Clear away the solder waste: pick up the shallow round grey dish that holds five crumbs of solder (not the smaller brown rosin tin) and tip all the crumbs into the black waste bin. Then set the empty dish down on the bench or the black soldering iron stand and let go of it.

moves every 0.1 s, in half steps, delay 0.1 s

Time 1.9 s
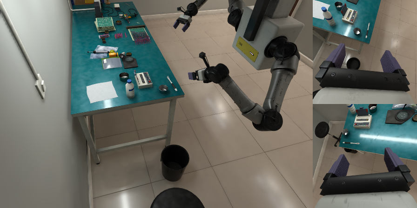C546 R548675623444563447441515579094e636596667 L561667467466557575591499542094e637681395

hold
B504500500
B513500500
B526500500
B539500500
B551500500
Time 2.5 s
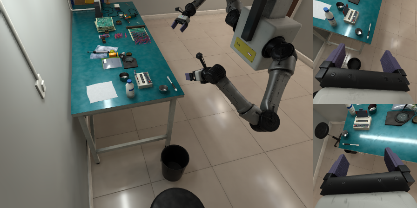C546 R539675620444563447441515579094e627596665 L553667465466557575591499542094e629681392

B559501500
B565501500
B567500500
B566500500
B562500500
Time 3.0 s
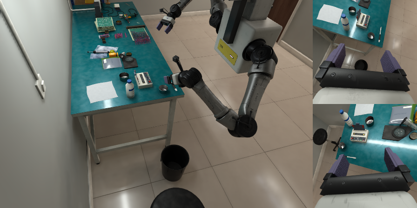C546 R507675611444563447441514579094e596596655 L521667456466557575591499542094e597681383

B556500500
B547500501
B535501501
B523500500
hold
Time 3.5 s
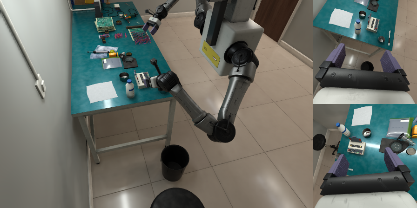C546 R485675604444563446441515579094e574596649 L499667449466557575591499542094e576681377

hold
hold
hold
hold
hold
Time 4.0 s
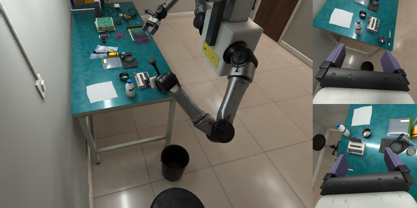C546 R486675605444563447441515579094e574596649 L499667449466557575591499542094e576681377

hold
hold
hold
hold
R491508515498504502500
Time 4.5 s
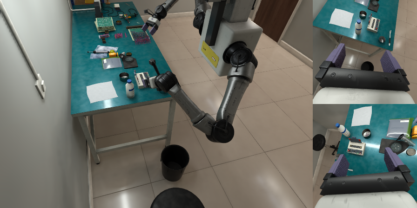C546 R486675605444563447441514579094e574596649 L499667449466557575591499542094e576681377

R483518532497510506500
R468534551495520510500
R459546564497526514500
R448560571501530514500
R442570571505534514500
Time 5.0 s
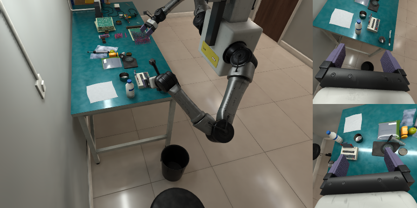C546 R477684618430556456454511588094e575612655 L499667449466557575591499542094e576681377

R437580562509538509500
R438584550512538503500
R437590538514536495500
R436594526513536489500
R439596509510534481500
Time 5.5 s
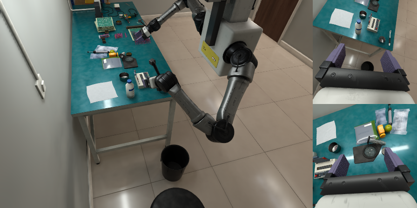C546 R461706630420559486484502599094e562632656 L499667449466557575591499542094e576681377

R444598497506532475500
R450594484503528472500
R458584478502524472500
R468566477500518476500
R476546482498514482500e454526476
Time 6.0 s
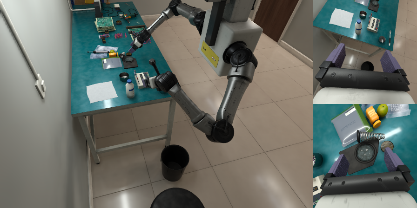C546 R449728626434575504506500600094e540645649 L499667449466557575591499542094e576681377

R487524491e471512485
R496508496
hold
R502500500
R498502500
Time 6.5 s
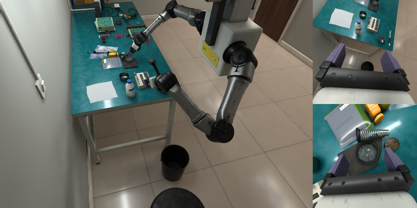C546 R447731625437578506510500600094e537647647 L499667449466557575591499542094e576680377

R490514499
R484528497
R478546496
R476556498
R482554498
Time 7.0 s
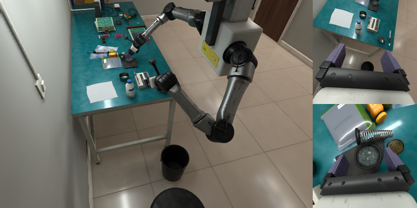C546 R443738625437578506510500600094e533650644 L499667449466557575591499542094e576680377

R490542499
R496530500
R498520500
R500512500
hold
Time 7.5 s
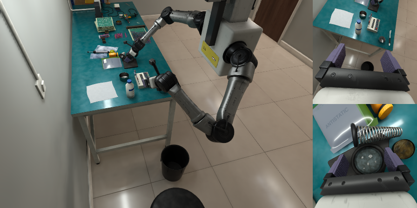C546 R441747625437578507510500599094e528656640 L499667450466557575591499542094e576680377

hold
R500504498
R500500496
R499500490
R499498484
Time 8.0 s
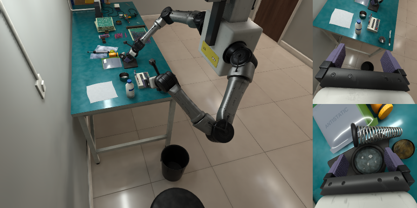C546 R441747624437578507510499599094e528656640 L499667450466557575591499542094e576681377

R499498484494500501500
R499496488488500501500
R499498494482500502500
R500500498480500502500
R500502500486500501500
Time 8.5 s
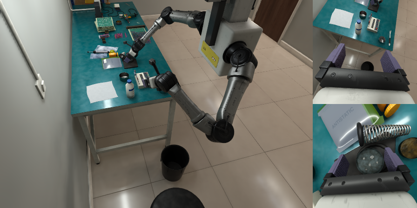C546 R441746621437577499510509599094e528656640 L499667449466557575591499542094e576680377

hold
hold
R500500500500500500469
hold
hold
hold
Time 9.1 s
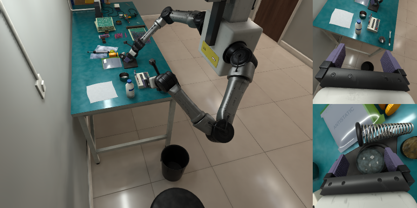C546 R441746621436577496510513599088e529656640 L499667449466557575591499542094e576680377

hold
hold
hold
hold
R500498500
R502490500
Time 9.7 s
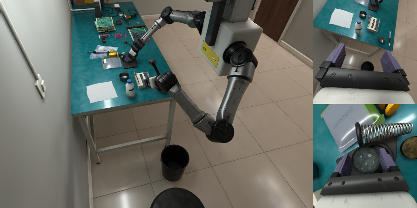C546 R441746621437577496510513599072e529656640 L499667449466557575591499542094e576680377

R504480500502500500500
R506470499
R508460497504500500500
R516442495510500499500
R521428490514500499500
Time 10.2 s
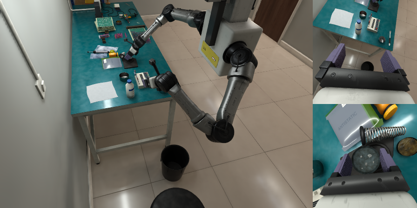C546 R443737621437577499510509599073e532651644 L499667449466557575591499542094e576681377

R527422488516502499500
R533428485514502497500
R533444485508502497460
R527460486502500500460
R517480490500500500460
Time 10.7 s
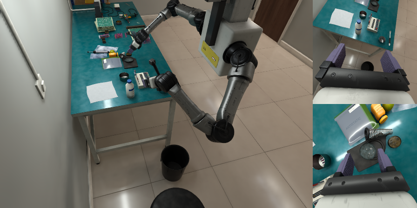C546 R451721617438578507511500599063e540643649 L499667449466557575591499542094e576681377

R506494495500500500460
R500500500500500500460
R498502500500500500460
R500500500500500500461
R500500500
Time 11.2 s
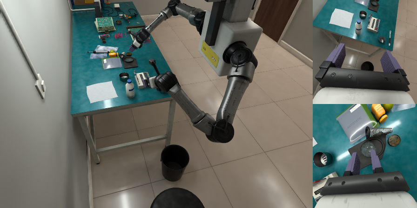C546 R451720617438578507511500599021e541643649 L499667449466557575591499542094e576680377

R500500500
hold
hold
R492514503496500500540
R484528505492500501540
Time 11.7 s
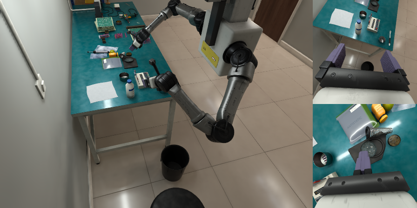C546 R451721617438578506511501599000e540643649 L499667449466557575591499542094e576680377

R479542508490498501540
R475546508488498501540
R473548508488500501540
R473546508488500501540
R477542508488498501540
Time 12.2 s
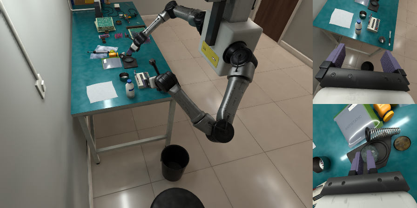C546 R444733619437578498510511599023e534648645 L499667449466557575591499542094e576680377

R481534508490498503540
R490520505494500503540
R496508502498500500540
R500500500500500500538
hold
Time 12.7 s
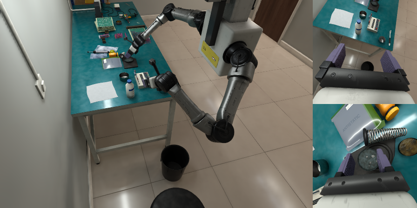C546 R442737620436577494509516598068e532651643 L499667449466557575591499542094e576680377

hold
R500500500
hold
R500506500
R500518500
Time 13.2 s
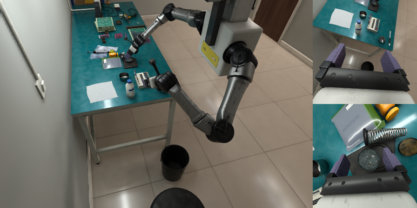C546 R442738620436577494510516598088e532651643 L499667449466557575591499542094e576680377

R500530500
R500534500
R500530500
R500524500
R500516500
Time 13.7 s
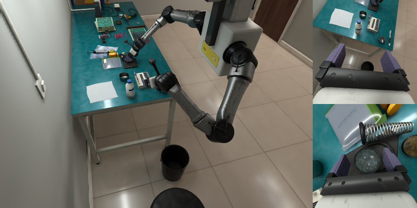C546 R442745620436577494509516598088e530656641 L499667449466557575591499542094e576680377

hold
R500502500
hold
hold
R500502500
R500502500500500500475
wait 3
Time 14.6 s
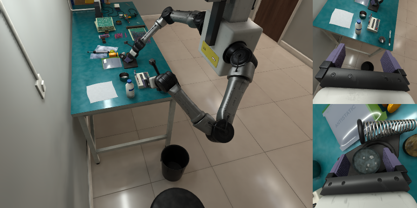C546 R442746620436577494510516598086e530656641 L499667449466557575591499542094e576680377

hold
hold
hold
hold
R500498500
R502490500
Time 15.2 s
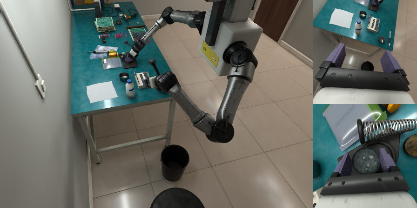C546 R442746620436577494510516598072e530657641 L499667449466557575591499542094e576680377

R504478500
R506470499502500500500
R508464499504500500500
R512450497510500499500
R518436494516502499500
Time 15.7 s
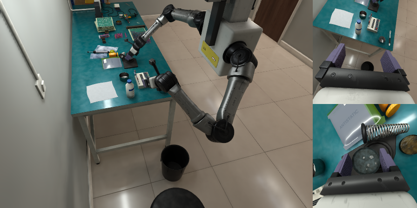C546 R444738620436577497510512599072e533651644 L499667449466557575591499542094e576681377

R527424492518502496500
R533422487518502496500
R535436485512500499500
R531456483
R517478490
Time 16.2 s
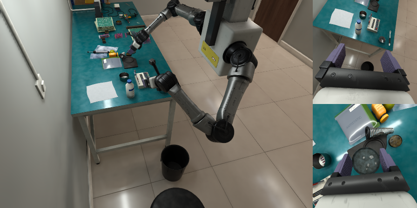C546 R452721616437578507511500599072e541643649 L499667449466557575591499542094e576681377

R506492495
hold
hold
hold
B500500504
B500500511
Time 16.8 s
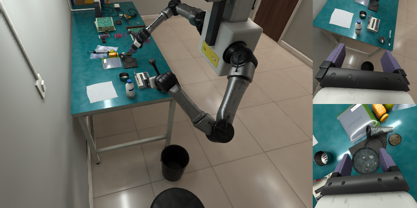C546 R452720616437578506511500599072e541643650 L499667449466557575591499542094e576680377

B500500519
B500500527
B500500535
B500500543
B500500550
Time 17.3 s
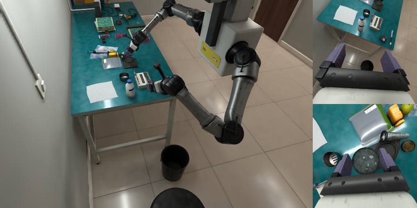C546 R442720599437578500500500600072e527643642 L506667439458557571585499552094e590680375

B500500556
B500500562
B500500568
B500500573
B500500578
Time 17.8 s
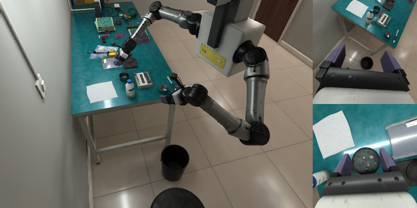C546 R426720560439578485477500597072e499643621 L525667418443557559571499570094e621680375

B500500581
B500500583
B500500586
B500500588
B500500589
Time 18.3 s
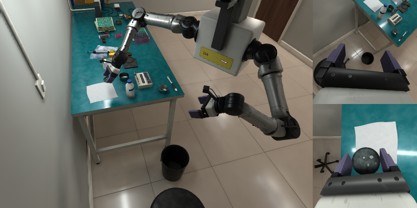C546 R419720504446578468449500586072e471643584 L556667399428557540547499588094e661680386

B500500588
B500500587
B500500586
B500500583
B500500580
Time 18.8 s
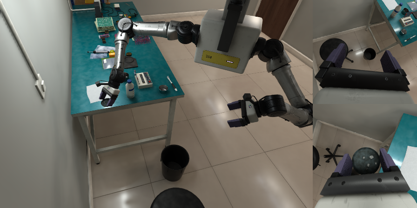C546 R428720453457578454427500569072e456643549 L589667389420557518521499598094e690680404

B500500576
B500500571
B500500566
B500500560
B500500554
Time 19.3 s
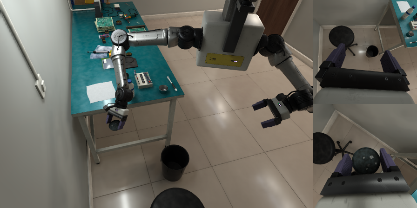C546 R451720406471578444411500546072e452643501 L624667390418557495493499600094e719680435

B500500547
B500500540
B500500532
B500500524
B500500516
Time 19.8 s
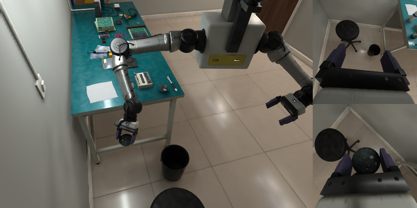C546 R467720386479578441406500533072e454643481 L640667394419557484480499598094e728681451

B500500508
hold
hold
hold
hold
hold
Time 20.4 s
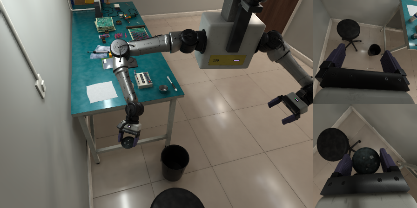C546 R468720385480578440405500532072e455643479 L641667394420557483478499598094e728680453

R500504500 L500504500
R500514500e500514500 L500514500e500514500
R500526500e500528500 L500526500e500528500
R500538500e500540500 L500538500e500540500
R500546500e500542498 L500546500e500544502
R500554500e502548496 L500556500e500548504
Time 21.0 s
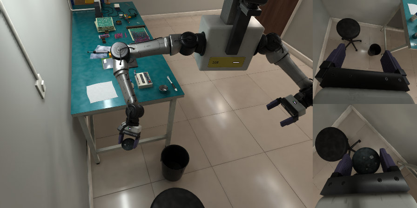C546 R468727385480578440405500532072e455650478 L641673394420557483478499598094e728688453

R500550500e500546498 L500550500e500546502
R500548502e500546500 L500548500e500546502
R500540500e500544500 L500542500e500544500
R500542500e500542500 L500542500e500542500
R500544500e500542500 L500542500e500542500
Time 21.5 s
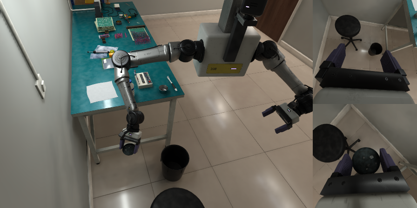C546 R468739385480578440405500532072e455661478 L641686394420557483478499598094e728699454

R500542500e500542500 L500542500e500542500
R500540500e500542500 L500542500e500542500
R500540500e500542500 L500542500e500542500
R500542500e500542500 L500542500e500542500
R500540500e500542500 L500540500e500540500
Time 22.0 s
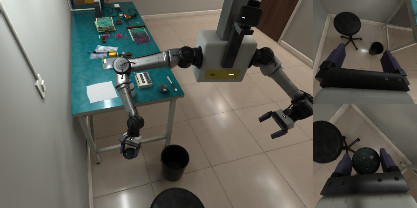C546 R468750385480578440405500532072e455672478 L641697394420557483478499598094e728710454

R500540500e500540500 L500538500e500540500
R500540500e500540500 L500538500e500540500
R500540500e500540500 L500540500e500540500
R500536500e500538500 L500536500e502538498
R500528500e498538504 L500530500e501536494
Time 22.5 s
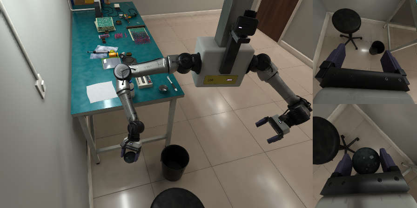C546 R468760385480578440405500532072e455683478 L641707394420557483478499598094e728721454

R500516500e498526504 L500518500e499524494
hold
hold
hold
hold
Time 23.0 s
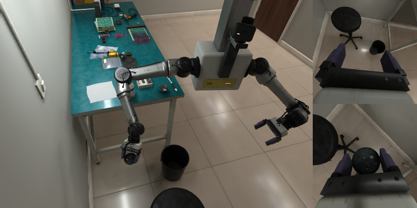C546 R468763385480578440405500532072e455686479 L641710394420557483478499598094e728724453

hold
R513498511
R528498526500498500500
R550516538500496500500
R562542547500494500500
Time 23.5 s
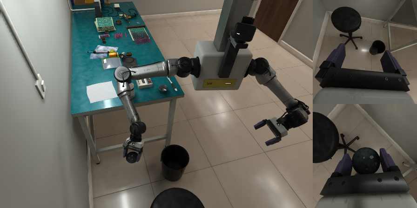C546 R474764389481578440405500531072e455685481 L641710394420557483478499598094e728724453

R573564548502492500500
R573572548502492500500
R573578548502492498500
R573578550502492498500
R573576554502492500500
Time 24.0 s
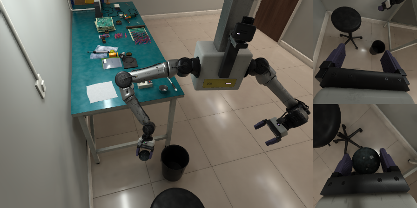C546 R492782402485578440403500524072e456693476 L641710394420557483478499598094e728724453

R573572556502492500500
R573570558502494500500
R573568558502494500500
R576564562504494500500e526558476
R576562564504494498500
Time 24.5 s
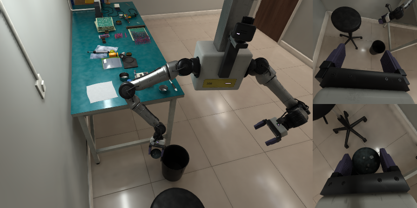C546 R511800417489580440402500518072e462708470 L641710394420557483478499598094e728724453

R576560566504494498500
R576558568504496500500
R577554571506496499500
R577554571506496499500
R575554572506496499500
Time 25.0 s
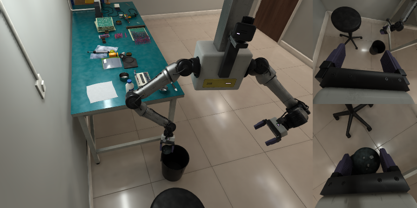C546 R531815435492582443401500514072e471725468 L641710394420557483478499598094e728724453

R575554572508496499500e550570498
R571558572512498499500e552566497
R566564568514498499500
R549568554520500496500
R531568537526502496500
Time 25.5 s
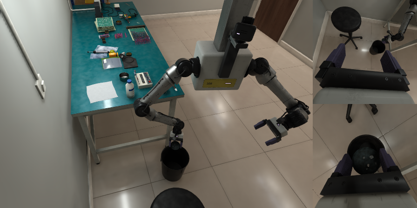C546 R548830452494588452401500512072e484742468 L641710394420557483478499598094e728724453

R512550519534506495500
R503530506536510495500
R498518500537512493500
R498518502537512493500
R501516506537510491500
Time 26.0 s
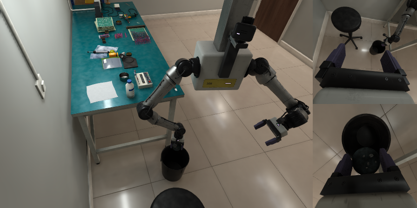C546 R549839455497598482402500521072e487743463 L641710394420557483478499598094e728724453

R501516506537510491500
R500514504537512491500
R500512502537512491500
R500510504537510489500
R501510506537510487500
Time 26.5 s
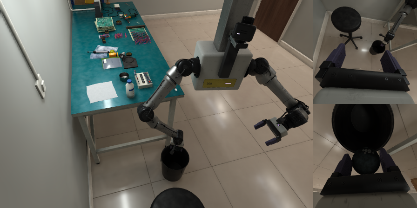C546 R549843456505599515405500530072e489740456 L641710394420557483478499598094e728724453

R503510506537512487500
R502508504537512487500
R502506504537512487500
R502504504535512487500
R502504504535510485500
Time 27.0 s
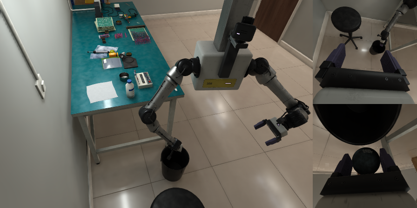C546 R550845457519588544408500540072e493740452 L641710394420557483478499598094e728724453

R502502504535510483500
R504500504534512481500
R504500504535512483500
R504500502533512483500
R504500502532512481500
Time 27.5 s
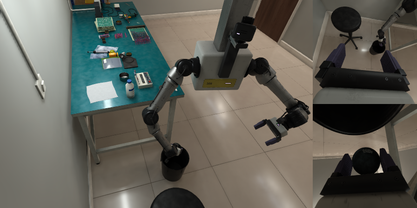C546 R551845458537566565413500549072e498746455 L641710394420557483478499598094e728724453

R502498502532510479500
R502498500532510479500
R502496500530510481500
R504496500528510481500
R502496500523508484500
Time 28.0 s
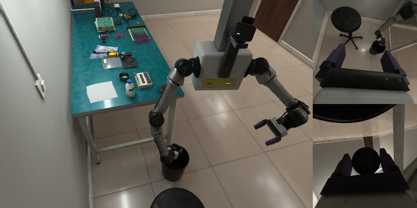C546 R551845458553539575418501557072e509754457 L641710394420557483478499598094e728724453

R502496500517506488500
R500498500509504493500
hold
hold
hold
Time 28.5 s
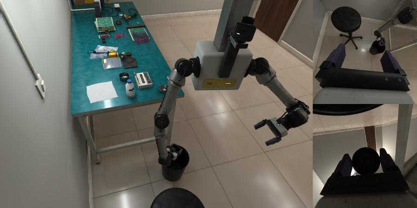C546 R551844458558529576420501560072e516757457 L641710394420557483478499598094e728724453

hold
hold
hold
R486488501
R468474501498500502500
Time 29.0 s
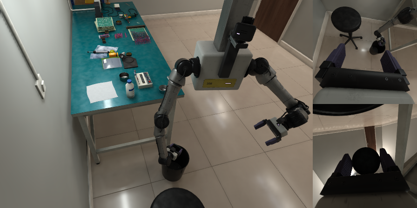C546 R551844458558529576420501560072e515757457 L641710394420557483478499598094e728724453

R444456501494500505500e406452500
R428440500493502507500e386434504
R420428499487502509500e377418513
R418424499483504514500e379408521
R420420499479504516500
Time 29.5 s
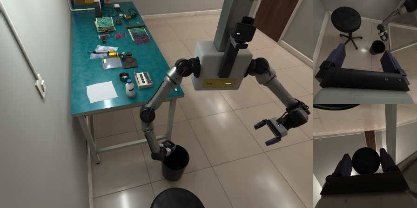C546 R536830458556539573420501560072e492744459 L641710394420557483478499598094e728724453

R421420497480504518500
R421418495476504518500
R421418495474504520500
R421418495474504520500
R421418495474504522500
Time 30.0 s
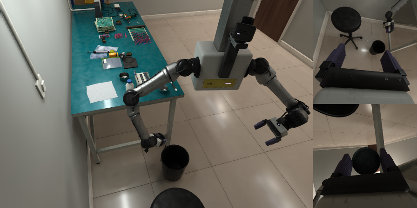C546 R513807457548565558423501564072e463712470 L641710394420557483478499598094e728724453

R421418493472506523500
R423418491472506525500
R423416493472504525500
R423416493472504527500
R423416493472504527500
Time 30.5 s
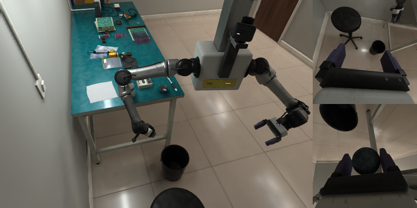C546 R493786455533587537426500567072e454684486 L641710394420557483478499598094e728724453

R423416493472504527500
R425416491472504527500e502416572
R423416491470506527500
R425418493470506527500
R423416495472504527500
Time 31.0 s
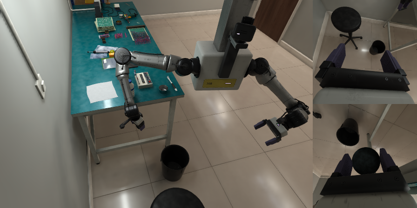C546 R473764452512599511429501570072e455662505 L641710394420557483478499598094e728724453

R423414493474504528500
R423414491472504529500
R423414493472504529500e530450568
R421414495472504529500
R419412497472504529500
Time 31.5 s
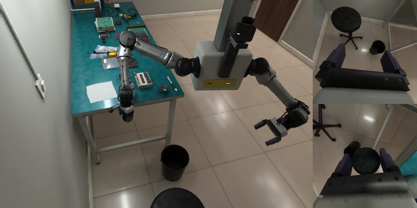C546 R453741450487598487431500572072e462647522 L641710394420557483478499598094e728724453

R420412499472504529500
R420416501474504528500e531476555
R422422505476502526500e529486552
R435442512480502522500
R451464516485502517500
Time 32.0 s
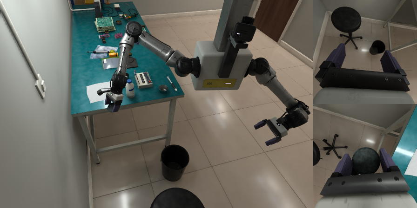C546 R433721451465587467433501574072e470641535 L641710394420557483478499598094e728724453

R473484510
R490496503496500502500
hold
R502500500
hold
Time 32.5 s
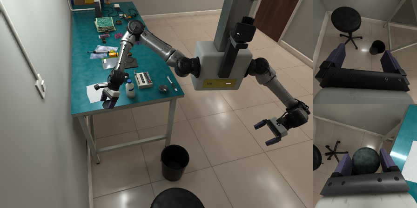C546 R430719453461585464433501574072e471641538 L641710394420557483478499598094e728724453

B500500495
B500500487
B500500477
B500500468
B500500458
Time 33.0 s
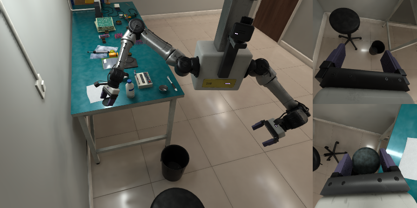C546 R427719463459585466437501578072e473641545 L634710392419557488484499599094e725724446

B500500450
B500500442
B500500436
B500500429
B500500424
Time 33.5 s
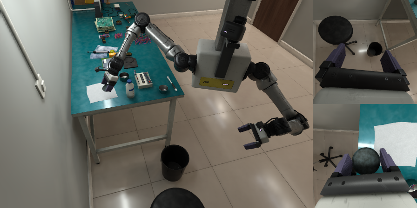C546 R421719502453585475455501589072e483641573 L609710389418557505505499600094e708724422

B500500420
B500500417
B500500415
B500500414
R500500500502500500500 B500500414
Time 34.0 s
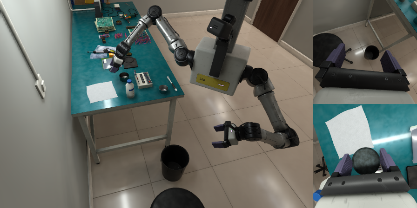C546 R427719556448585490484501599072e507641606 L573710393423557529535499594094e678724395

B500500415
B500500418
B500500422
B500500427
B500500432
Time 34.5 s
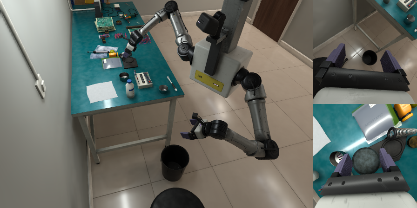C546 R445719601447585505510500600072e532641626 L543710405433557548558499582094e649724381

B500500438
B500500446
B500500454
B500500463
B500500472
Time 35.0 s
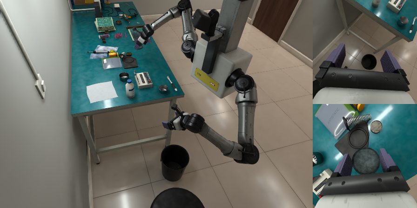C546 R468719633449585516531500595072e561641640 L522710421445557561574499567094e617724374

B500500482
B500500491
hold
hold
R509510507500500504500
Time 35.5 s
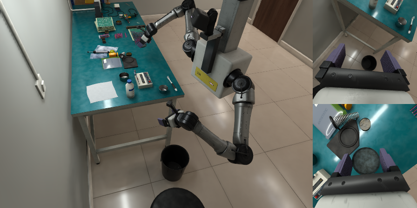C546 R472719637450585518534500594072e566641641 L519710423447557563576499565094e612724374

R518524517503500506500
R529550515503500508500
R535572509503502508500e526556520
R534590501503502510500e528582526
R528594496503502510500e522590524
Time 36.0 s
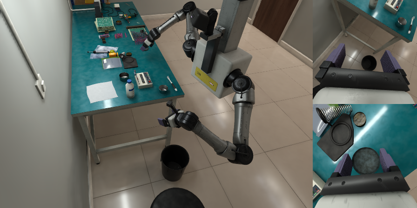C546 R479733640444581520535501594072e571651645 L519710424447557563576499565094e612724374

R520584494503502508500e516580519
R510566497e503564512
R504546500502500502500
R502530500
R502520500
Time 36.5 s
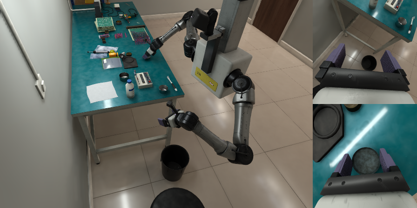C546 R481749639441578522535500594072e573665648 L519710423447557563576499565094e612724374

R502516500
R500510500
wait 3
R500506500498500500514
hold
hold
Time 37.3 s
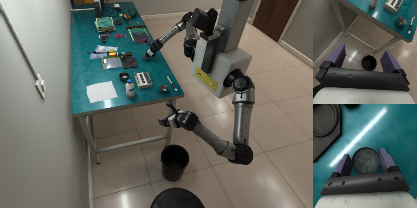C546 R481751639441578523535500594072e573668648 L519710424447557563576499565094e612724374

hold
hold
hold
R500496500500500500508
R502482500
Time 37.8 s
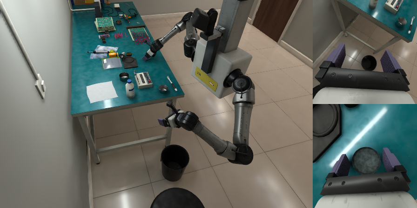C546 R481751639441578522535500594090e573668648 L519710423447557563576499565094e612724374

R506462499
R512444497e525458492
R520436494e531452487
R527432490e537446483
R533434487e538444479
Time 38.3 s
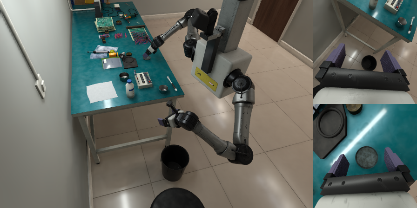C546 R485739638441578522535500594094e579657646 L519710423447557563576499565094e612724374

R535436487e542444476
R533444487e540452476
R527456490
R517472492
R508486497
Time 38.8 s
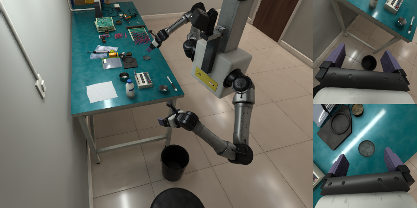C546 R493725635441578522535500594094e588645640 L519710423447557563576499565094e612724374

hold
hold
hold
hold
hold
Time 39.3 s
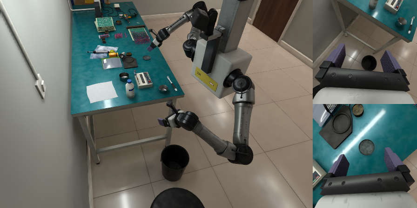C546 R493724635441578522535500594094e588644640 L519710423447557563576499565094e612724374

hold
hold
hold
hold
hold
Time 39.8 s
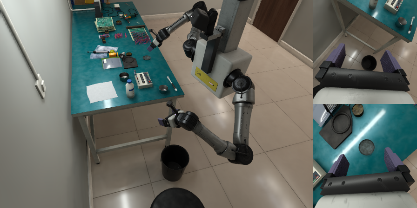C546 R493724635441578522535500594094e588644640 L519710423447557563576499565094e612724374

done
